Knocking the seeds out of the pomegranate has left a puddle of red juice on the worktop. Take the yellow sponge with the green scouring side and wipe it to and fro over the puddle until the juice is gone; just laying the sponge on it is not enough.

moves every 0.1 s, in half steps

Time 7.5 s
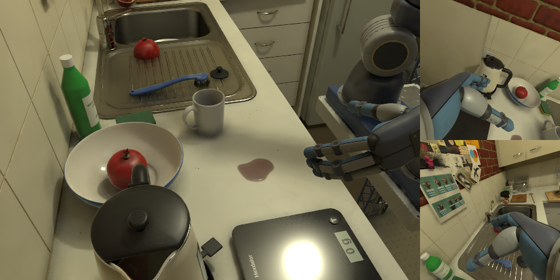C541 R499546456417547472471505596080t513490603i518589604m503590605r489590602e625503436 L537567332443546568567479571081t513510603i518411604m503411605r489410602e620501377

R502498501 L502498501
R502498501500494500500 L492500514497496500500
R502498501500486500500 L477504533494492501500
R502500504500478500500 L463506550494488501500
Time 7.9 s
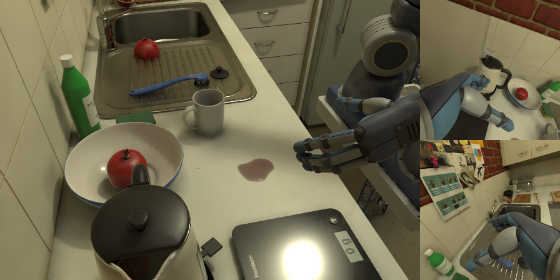C541 R499546456419548466464505593080t513490603i518589604m503590605r489590602e625503437 L533568337440548564564480574081t513510603i518411604m503411605r489410602e621501379

R502500504500474500500 L454508558494484501500
R502498504500472500500 L454508558493484499500
R502496504500476500500 L461508553493486499500
R502496501500478500500 L465506548494488501500
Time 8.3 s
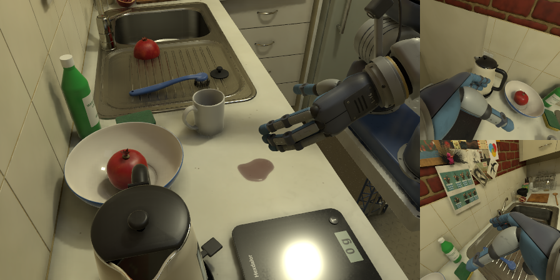C541 R499546456427548451447505584080t513490603i518589604m503590605r489590602e626503450 L523570349434551555556484582081t513510603i518411604m503411605r489410602e624501384

R500498503500480500500 L467506545494488501500
R500500503500480500500 L465504548494488501500e492502517
R500498503500480500500 L461506550494486501500e483502525
R500500503500480500500e496528586 L461506550494486501500e477502530
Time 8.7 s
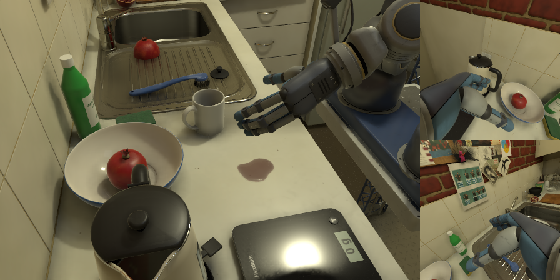C541 R499546456435548440434505575080t513490603i518589604m503590605r489590602e627508470 L514572359429553546547488587081t513510603i518411604m503411605r489410602e623501388

R502500501500482500500 L463506550496488499500
R502498501500486500500 L465506548496488499500
R500498500500486500500 L466506547497488500500
R500498500500486500500 L461506553496486502500
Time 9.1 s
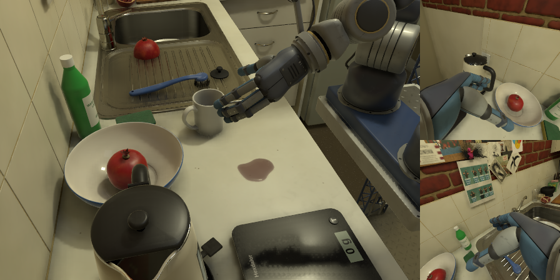C541 R499546456443548433426505567080t513490603i518589604m503590605r489590602e625514485 L505573369425555537539491592081t513510603i518411604m503411605r489410602e616503399

R502498501499486502500 L453512567494484501500
R502498501499488502500 L444518578493482499500
L440518583493480499500
L442520581493478499500
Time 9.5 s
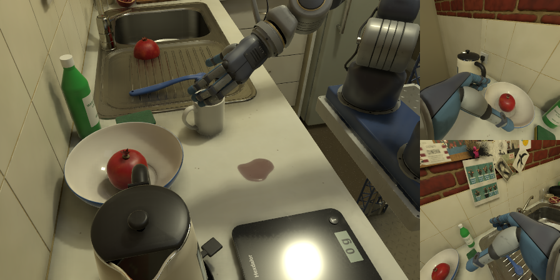C541 R499546456447547429422505562080t513490603i518589604m503590605r489590602e623520496 L494577384421556525527495596081t513510603i518411604m503411605r489410602e606517427

L444520581493478499500
L443520582493478499500e464558556
L446520582493478499500e459546534
L449522582494478501500e452542523
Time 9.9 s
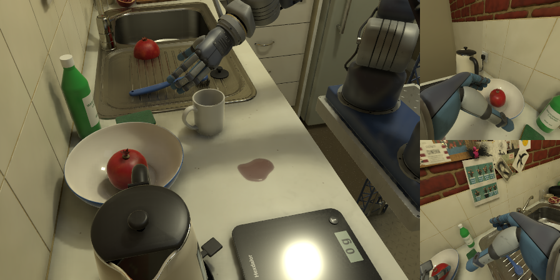C541 R499546456447547429422505562080t513490603i518589604m503590605r489590602e623520495 L479583404419558505507501600081t513510603i518411604m503411605r489410602e598531441

L450530583493478499500e445542515
L456536582492476501500e436544511
L464540581492474501500e437562519
L473546580492474501500e439580526
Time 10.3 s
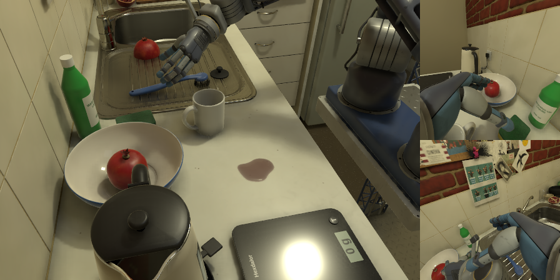C541 R499546456447547429422505562080t513490603i518589604m503590605r489590602e623520495 L470592422420558486488508599081t513510603i518411604m503411605r489410602e584542445

L478556577490474500500e439596526
L481560566491476498500
L484562553493480499500
L486558535493484499500e439576488
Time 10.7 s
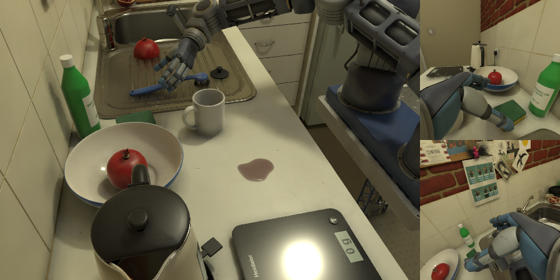C541 R499546456447547429422505562080t513490603i518589604m503590605r489590602e623520495 L465606435424557468471515595081t513510603i518411604m503411605r489410602e570564448

L483548512496488499500e446560481
L482534496
L492516497500498500500
L500502500
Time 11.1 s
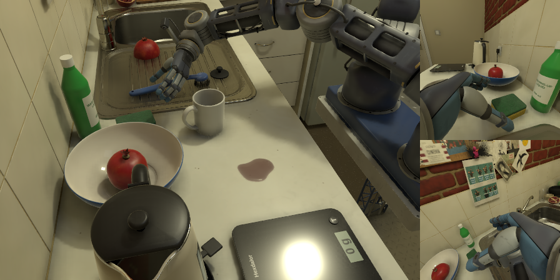C541 R499546456447547429422505562080t513490603i518589604m503590605r489590602e623520495 L463613435426557464467516593081t513510603i518411604m503411605r489410602e562573445

hold
hold
hold
hold
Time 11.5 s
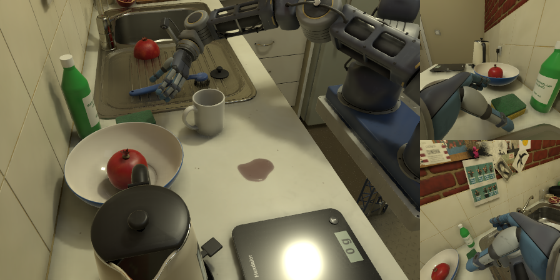C541 R499546456447547429422505562080t513490603i518589604m503590605r489590602e623520495 L462613435426557464467516593081t513510603i518411604m503411605r489410602e562573445

R504496498 L504494498
R507496498 L504492498
hold
hold
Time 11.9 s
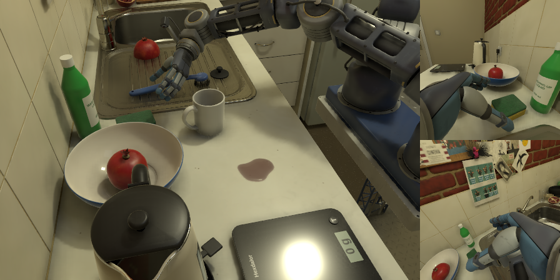C541 R499546456447547429422505562080t513490603i518589604m503590605r489590602e624520496 L463612435426557464467516593081t513510603i518411604m503411605r489410602e563573445

hold
L489512481500502500500
L474526465500504500500
L465536457500506500500
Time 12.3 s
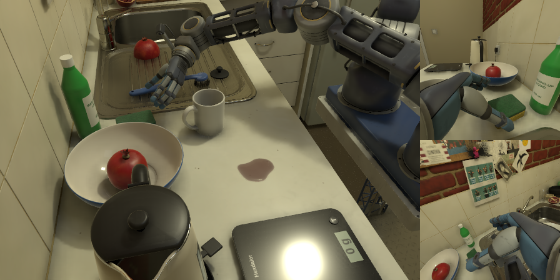C541 R499546456447547429422505562080t513490603i518589604m503590605r489590602e624520496 L459616430425557465469516594081t513510603i518411604m503411605r489410602e561574444

L462540458500506500500
L464542462500504500500
L469540471
L476536482502502501500
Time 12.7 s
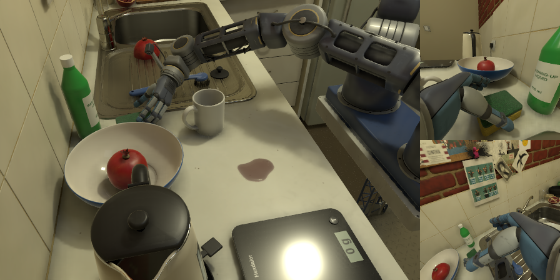C541 R499546456447547429422505562080t513490603i518589604m503590605r489590602e624520496 L451626423425557467471516594081t513510603i518411604m503411605r489410602e554581440

L481530488
L489522491
L495516493
L500508497
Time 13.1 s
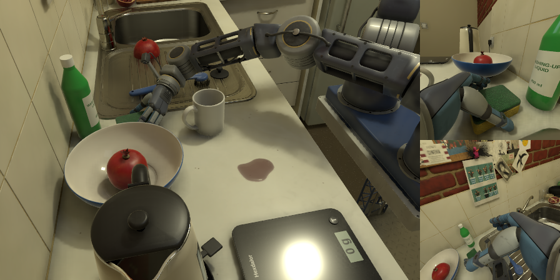C541 R499546456447547429422505562080t513490603i518589604m503590605r489590602e624520496 L448631421424557468472515595081t513510603i518411604m503411605r489410602e551586437

hold
L502498501
hold
hold
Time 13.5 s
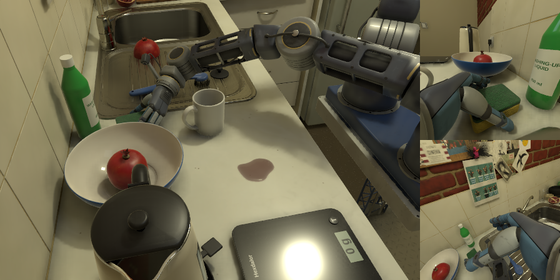C541 R499546456447547429422505562080t513490603i518589604m503590605r489590602e624520496 L448631421424557468472515595081t513510603i518411604m503411605r489410602e551587436

Lt500495501i500505501m500506500r500506500
Lt500489501i500512501m500512500r500512500
Lt500488501i500513501m500512500r500512500
Lt500488500i500511500m500512500r500512500
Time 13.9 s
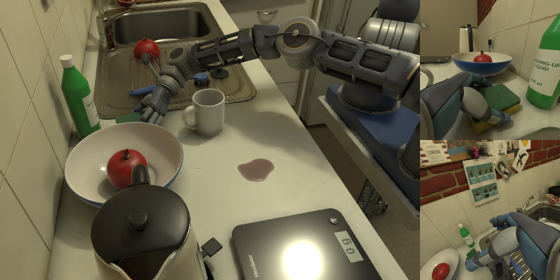C541 R499546456447547429422505562080t513490603i518589604m503590605r489590602e624520496 L448631422424557468472515595064t513500605i518423606m503422605r490422602e551587436

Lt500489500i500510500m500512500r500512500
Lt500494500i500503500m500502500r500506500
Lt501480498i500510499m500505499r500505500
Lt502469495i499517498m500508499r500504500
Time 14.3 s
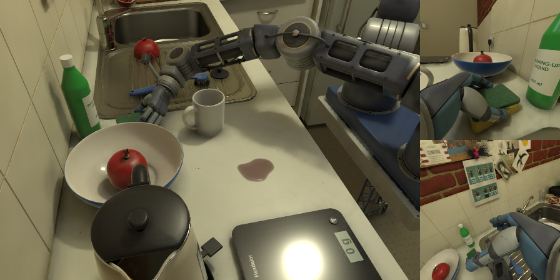C541 R499546456447547429422505562080t513490603i518589604m503590605r489590602e624520496 L448631422424557468472515595048t513490604i518430605m503428605r489429602e551587436

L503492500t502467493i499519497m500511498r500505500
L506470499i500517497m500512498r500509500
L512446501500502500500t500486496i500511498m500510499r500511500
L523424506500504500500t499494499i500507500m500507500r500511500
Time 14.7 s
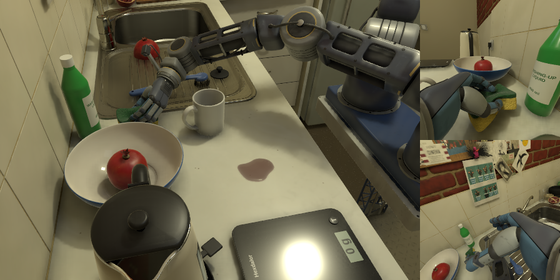C541 R499546456447547429422505562080t513490603i518589604m503590605r489590602e624520496 L449623422424557469473516595024t515476603i517441604m503437604r489436603e553582438

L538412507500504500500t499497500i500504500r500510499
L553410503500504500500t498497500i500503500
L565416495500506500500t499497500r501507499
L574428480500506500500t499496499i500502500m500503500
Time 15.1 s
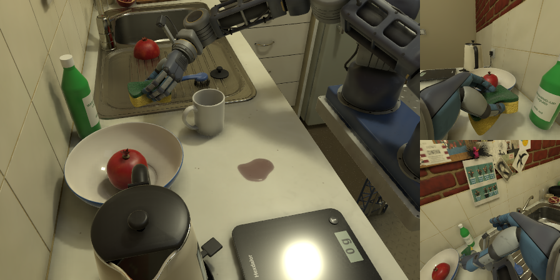C541 R499546456447547429422505562080t513490603i518589604m503590605r489590602e624520496 L461604422423557473477515596031t514483605i517441605m503439605r489441603e566561444

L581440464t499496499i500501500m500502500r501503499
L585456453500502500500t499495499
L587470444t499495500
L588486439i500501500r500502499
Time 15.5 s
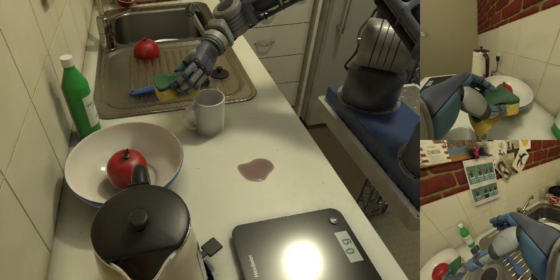C541 R499546456447547429422505562080t513490603i518589604m503590605r489590602e624520496 L480596412422557474479515597035t514487605i518440605m503439605r489440603e584544446

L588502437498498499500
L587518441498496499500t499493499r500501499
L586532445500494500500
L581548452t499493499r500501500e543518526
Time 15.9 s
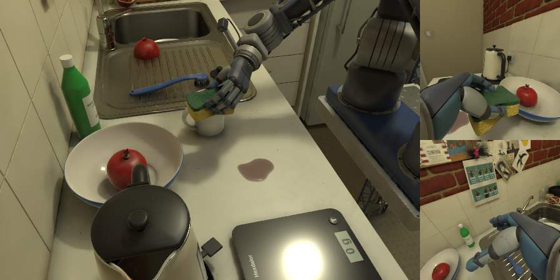C541 R499546456447547429422505562080t513490603i518589604m503590605r489590602e624520496 L498601399423557472477515596037t514488605i518439606m503439605r489439602e597539447

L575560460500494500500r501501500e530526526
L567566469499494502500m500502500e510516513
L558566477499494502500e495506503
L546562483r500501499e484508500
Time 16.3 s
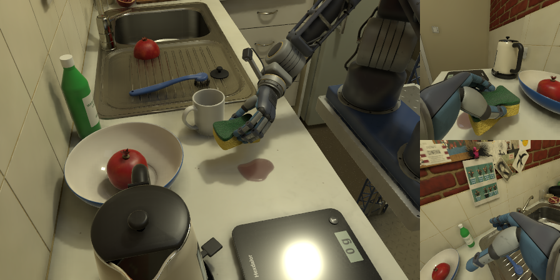C541 R499546456447547429422505562080t513490603i518589604m503590605r489590602e624520496 L512616393423556469473516595037t513488605i518439606m503438606r490437603e601543451

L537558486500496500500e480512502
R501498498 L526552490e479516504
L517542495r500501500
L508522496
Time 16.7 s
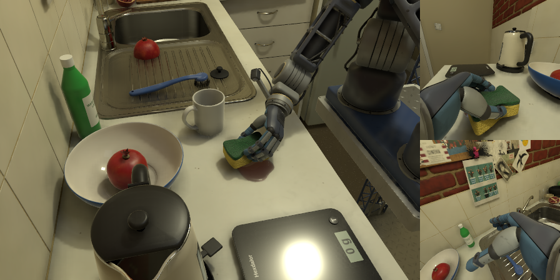C541 R499546456447547429422505562080t513490603i518589604m503590605r489590602e623520496 L517627391424556468472516595037t513488605i518439606m503438606r489436602e597547453

L503506500r500501500
hold
hold
Lr500501500
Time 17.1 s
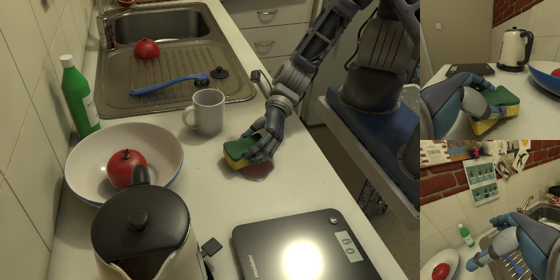C541 R499546456447547429422505562080t513490603i518589604m503590605r489590602e623520496 L517627391424556468472516595037t513488605i518439606m503438606r489436603e597548453

hold
L503498500
hold
L503500500
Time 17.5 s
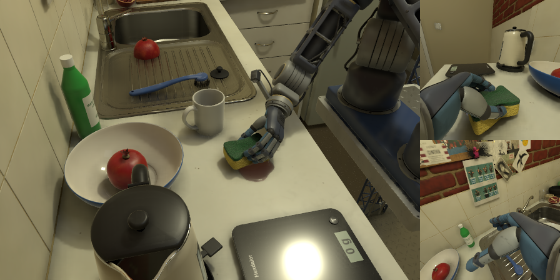C541 R499546456447547429422505562080t513490603i518589604m503590605r489590602e623520496 L517627391424556468472516595037t513488605i518439606m503438606r489435603e597548453

hold
hold
hold
Le492492494
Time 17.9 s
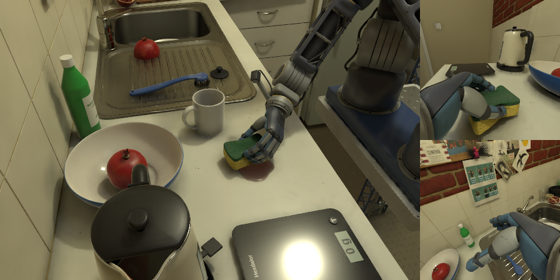C541 R499546456447547429422505562080t513490603i518589604m503590605r489590602e623520496 L517627391424556468472516595037t513488605i518439606m503438606r489435603e597548453

Le484482485
Le479478481
L501506498
L501524498
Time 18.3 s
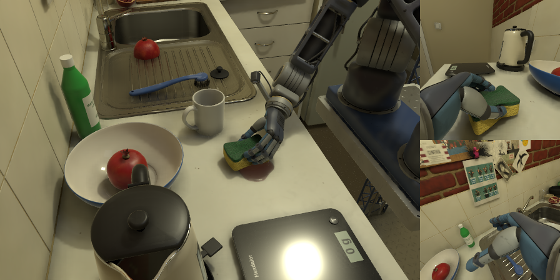C541 R499546456447547429422505562080t513490603i518589604m503590605r489590602e623520495 L517629391424556468472516595037t513488605i518439606m503438606r489435603e594545451

L506526489
L514512473
L522504449
L531500425e493514505
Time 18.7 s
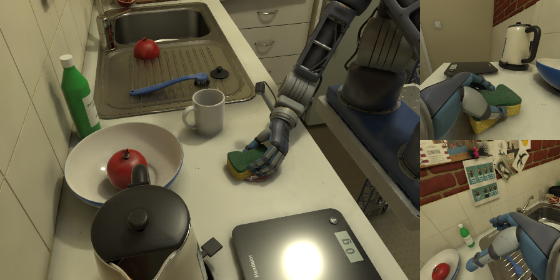C541 R499546456447547429422505562080t513490603i518589604m503590605r489590602e623520495 L520632383424556468472516595038t514489605i518438606m503438606r489436603e593551454

L535500423e484508498
L529500437e481508498
L517500472e493504499
L501500511e502492497
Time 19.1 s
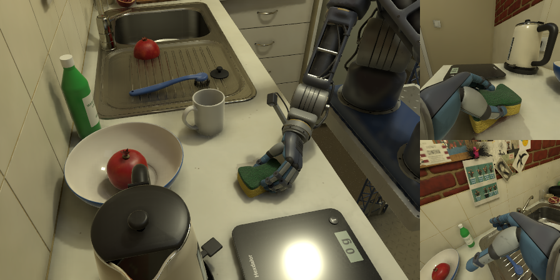C541 R499546456447547429422505562080t513490603i518589604m503590605r489590602e623520495 L524632374424556468472516595038t514488605i518438606m503438606r489435603e591552453

L489500547e505478491
L479500575e515480497
L477500578r500501499e523496506
L482500565501500498500e519498505
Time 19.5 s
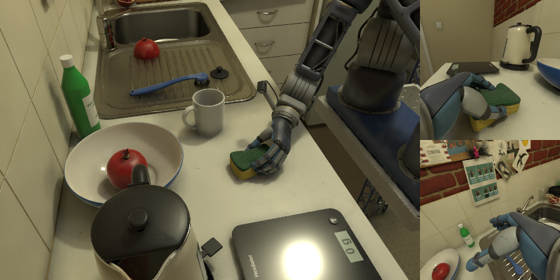C541 R499546456447547429422505562080t513490603i518589604m503590605r489590602e623520495 L520632388424556468472516595038t513488605i518437606m503437606r489434602e594549453

L495500532e510500503
L511500493r501500500e504500501
L525500458e500500500
L535498429e494506501
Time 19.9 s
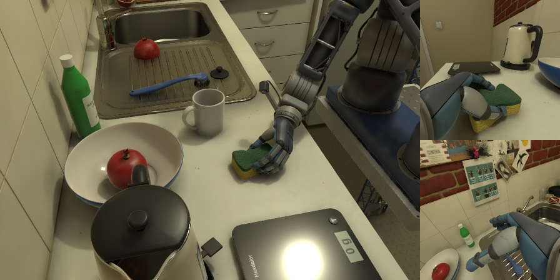C541 R499546456447547429422505562080t513490603i518589604m503590605r489590602e623520496 L523632384424557468472516595038t514488605i518438606m503437606r490433602e595549453

L538498423e492512504
L532500439e489512504
L518500474
L503500512
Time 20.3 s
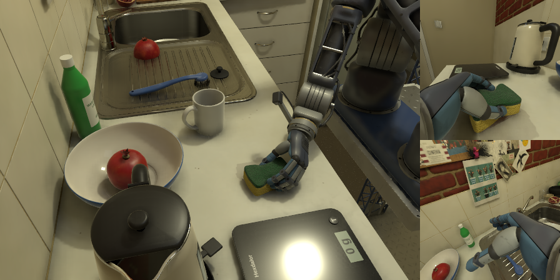C541 R499546456447547429422505562080t513490603i518589604m503590605r489590602e623520495 L528632375424557468472516595038t514488605i518437606m503437606r490433602e593551454

L489500550
L479500575e518486496
L477500578r499500500e522498504
L481500566
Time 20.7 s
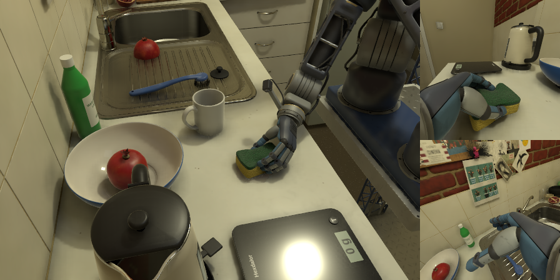C541 R499546456447547429422505562080t513490603i518589604m503590605r489590602e623520495 L523632389424557468472516595038t513488605i518437606m503437606r489432602e596548453

L494500533
L509500492
L522500456e502506504
L531500428e493508502
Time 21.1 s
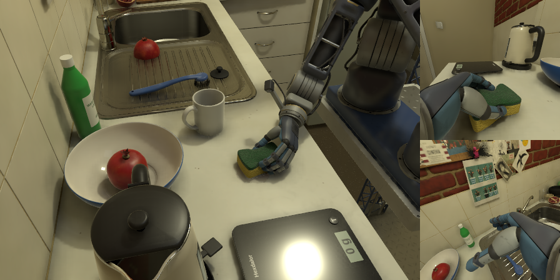C541 R499546456447547429422505562080t513490603i518589604m503590605r489590602e623520495 L526632385424557468472516595038t513488605i518437606m503437606r489432602e597548453

L534500425e483506499
L528500438e483512502
L514486463e500504503
L499460489e512468484
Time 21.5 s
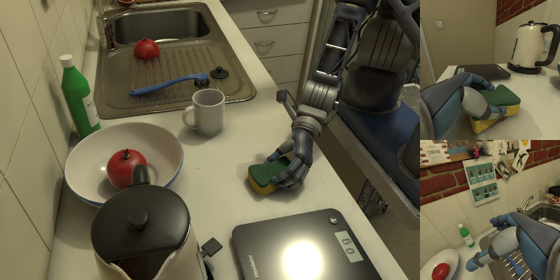C541 R499546456447547429422505562080t513490603i518589604m503590605r489590602e623520495 L530630374424557468472516595038t513488605i518437606m503437606r489432602e595549453

L480438512
L459428529500498500500
L445428541500496500500
L436432546
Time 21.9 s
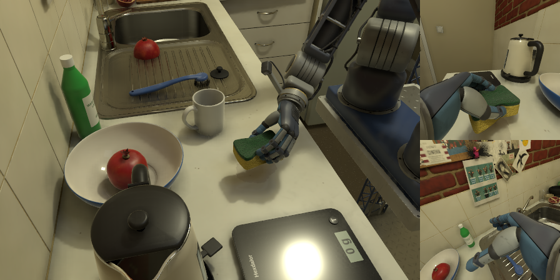C541 R499546456447547429422505562080t513490603i518589604m503590605r489590602e623520495 L520614382425557467470516594038t513488605i518438606m503437606r489432602e596532442

L429438551500498500500e496478476
L427446557500498500500
L426450559
L424454558e475512503
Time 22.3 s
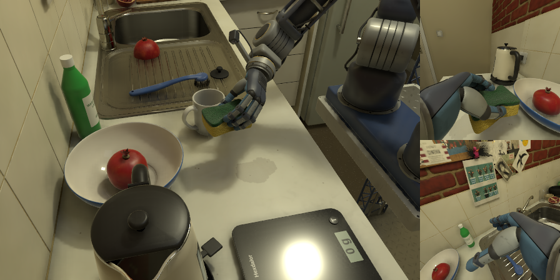C541 R499546456447547429422505562080t513490603i518589604m503590605r489590602e623520495 L503603394426558466469516594038t513488605i518438606m503437606r489432602e593529437

L422462561e473526515
L421470562
L422478561500504500500
L427486557e458542515
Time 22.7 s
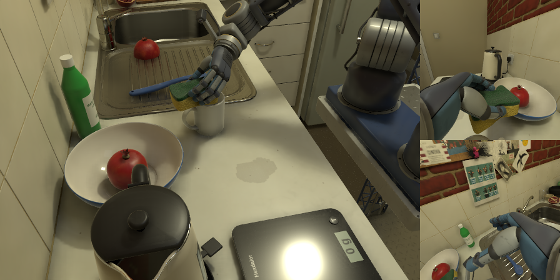C541 R499546456447547429422505562080t513490603i518589604m503590605r489590602e623520495 L485597408426558467470516594038t513488605i518438606m503437606r489432602e585535439

L434494552e463552522
L441502546499502502500
L459504529
L483502512502502501500
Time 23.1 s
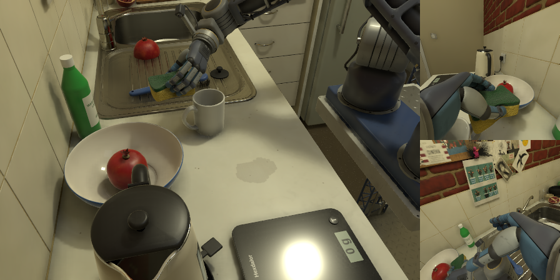C541 R499546456447547429422505562080t513490603i518589604m503590605r489590602e623520495 L474598416425558467471516594038t513488605i518438606m503437606r489432602e576545442

hold
hold
hold
hold
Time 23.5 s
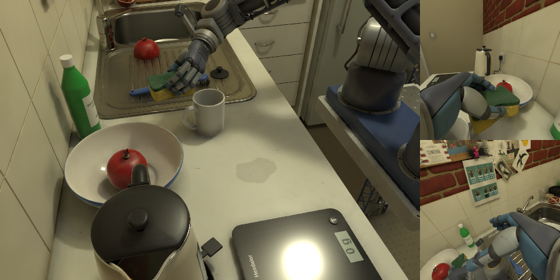C541 R499546456447547429422505562080t513490603i518589604m503590605r489590602e623520495 L474598416425558468471515595038t513488605i518438606m503437606r489432602e576546442

L482506514
L457516525499502502500
L442530528
L437542525
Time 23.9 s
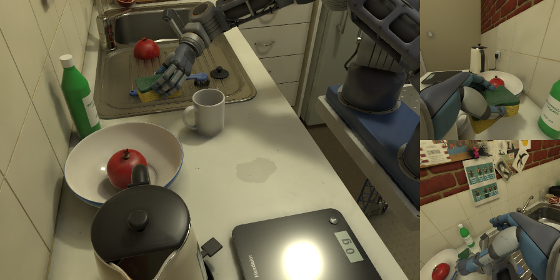C541 R499546456447547429422505562080t513490603i518589604m503590605r489590602e623520495 L463603422424557468472516595038t513488605i518438606m503437606r489432602e569554442

L439554516
L445560505
L456562498
L465560493
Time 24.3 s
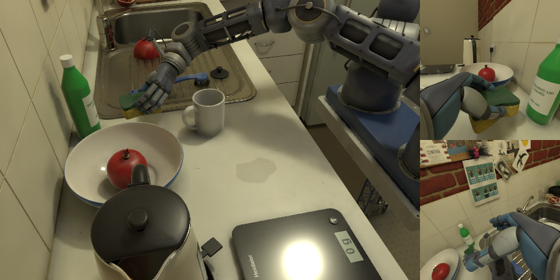C541 R499546456447547429422505562080t513490603i518589604m503590605r489590602e623520495 L452617423424557468472516595038t513488605i518438606m503437606r489432602e556571439

L476554492
L485548493
L491540495
L495534496
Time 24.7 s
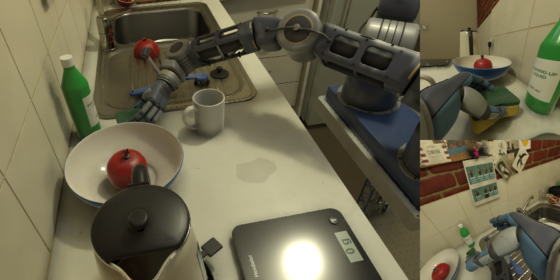C541 R499546456447547429422505562080t513490603i518589604m503590605r489590602e623520495 L448628421424557468472516595038t513488605i518438606m503437606r489432602e551582436

L498524499
L501516498
L501508498
hold
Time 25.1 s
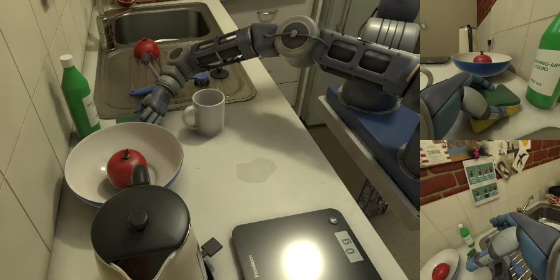C541 R499546456447547429422505562080t513490603i518589604m503590605r489590602e623520495 L448631422424557468472516595038t513488605i518438606m503437606r489432602e550585435

hold
hold
Lt500496500i500501500m500501499r501499500
Lt500507501i500489501m500490500r500491501
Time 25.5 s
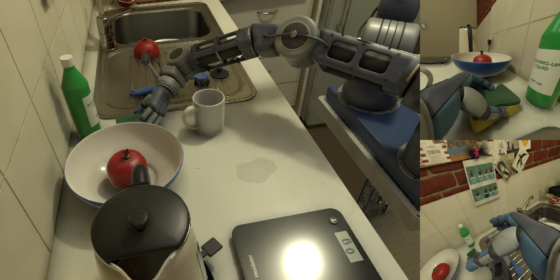C541 R499546456447547429422505562080t513490603i518589604m503590605r489590602e623520495 L448631421424557468472516595040t513489605i518436606m503436606r489431603e550585435

Lt500518499i500481500m500481500r500482500
Lt500520498i500480499m500480500r500483499
Lt500517496i500484497m500481498
Lt500508498i500490497m500490498r500494499
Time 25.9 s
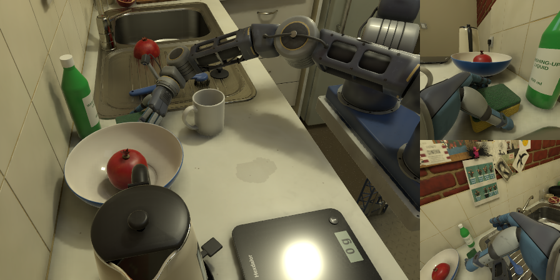C541 R499546456447547429422505562080t513490603i518589604m503590605r489590602e623520495 L448631421424557468472516595081t513510603i518413605m503412606r489413602e550585435

Li500497499
hold
Lt500499500
hold
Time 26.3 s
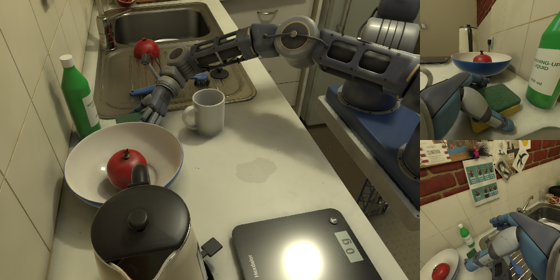C541 R499546456447547429422505562080t513490603i518589604m503590605r489590602e623520495 L448631421424557468472516595081t513511603i518411604m503410605r489410602e550585435

Lm500500501
hold
hold
hold
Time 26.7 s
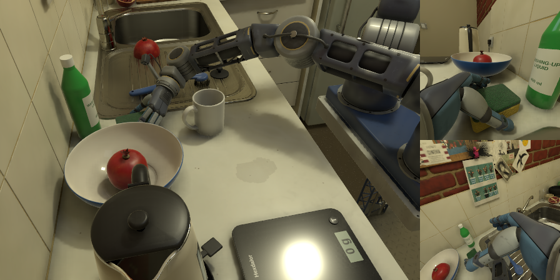C541 R499546456447547429422505562080t513490603i518589604m503590605r489590602e623520495 L448631421424557468472516595081t513510603i518411604m503410606r489410602e550585435

hold
hold
L504484501
L507462501
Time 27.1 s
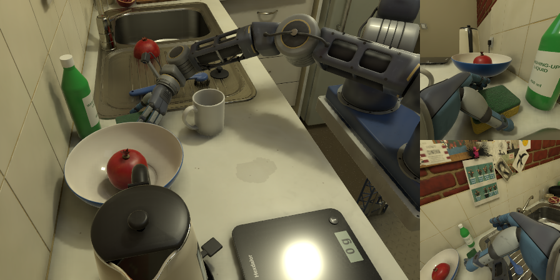C541 R499546456447547429422505562080t513490603i518589604m503590605r489590602e623520495 L448629422424557468472516595081t513510603i518411604m503410606r489410602e550584435

L515440504
L525428510
L535424514
L542428515
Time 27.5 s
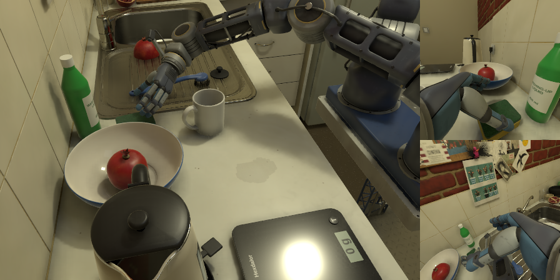C541 R499546456447547429422505562080t513490603i518589604m503590605r489590602e623520495 L454614424424557468472516595081t513510603i518411604m503410606r489410602e556571439

L543438516
L542448515
L537456511
L531464512
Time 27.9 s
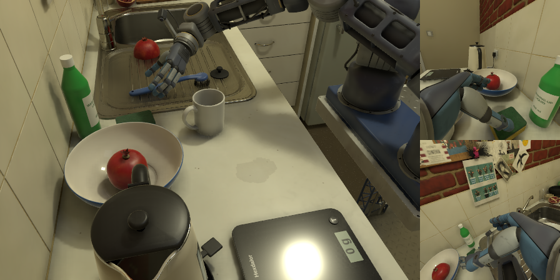C541 R499546456447547429422505562080t513490603i518589604m503590605r489590602e623520495 L462603427424557468472516595081t513510603i518411604m503410606r489410602e564560442

L524476508
hold
L503496500
hold
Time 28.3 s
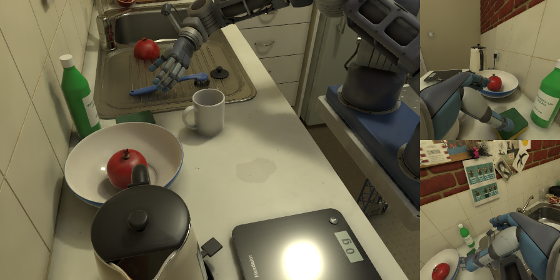C541 R499546456447547429422505562080t513490603i518589604m503590605r489590602e623520495 L464601428424557468472516595081t513510603i518411604m503410606r489410602e567558443

hold
hold
hold
hold
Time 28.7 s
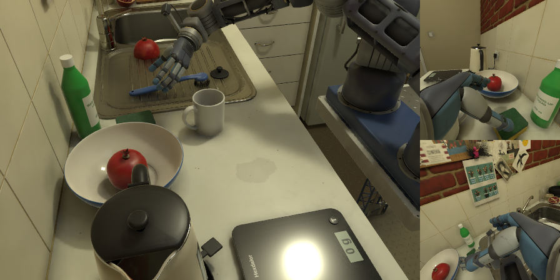C541 R499546456447547429422505562080t513490603i518589604m503590605r489590602e623520495 L464601428424557468472516595081t513510603i518411604m503410606r489410602e567558443

hold
hold
hold
hold
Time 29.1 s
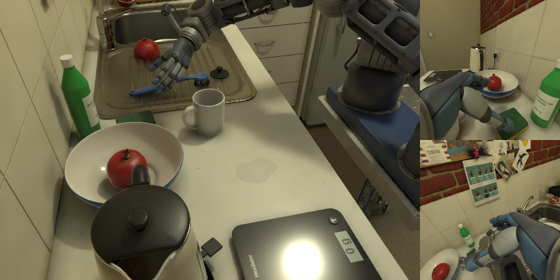C541 R499546456447547429422505562080t513490603i518589604m503590605r489590602e623520495 L464601428424557468472516595081t513510603i518411604m503410606r489410602e567558443

hold
hold
hold
hold
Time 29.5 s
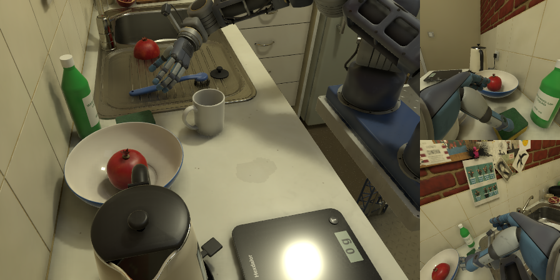C541 R499546456447547429422505562080t513490603i518589604m503590605r489590602e623520495 L464601428424557468472516595081t513510603i518411604m503410606r489410602e567558443

hold
hold
hold
hold
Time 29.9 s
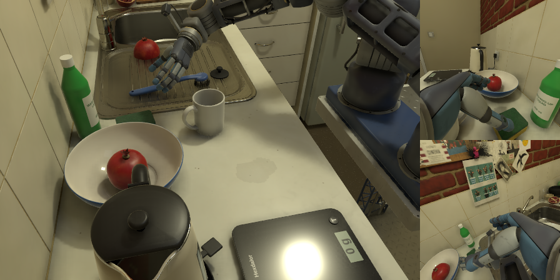C541 R499546456447547429422505562080t513490603i518589604m503590605r489590602e623520495 L464601428424557468472516595081t513510603i518411604m503410606r489410602e567558443

done
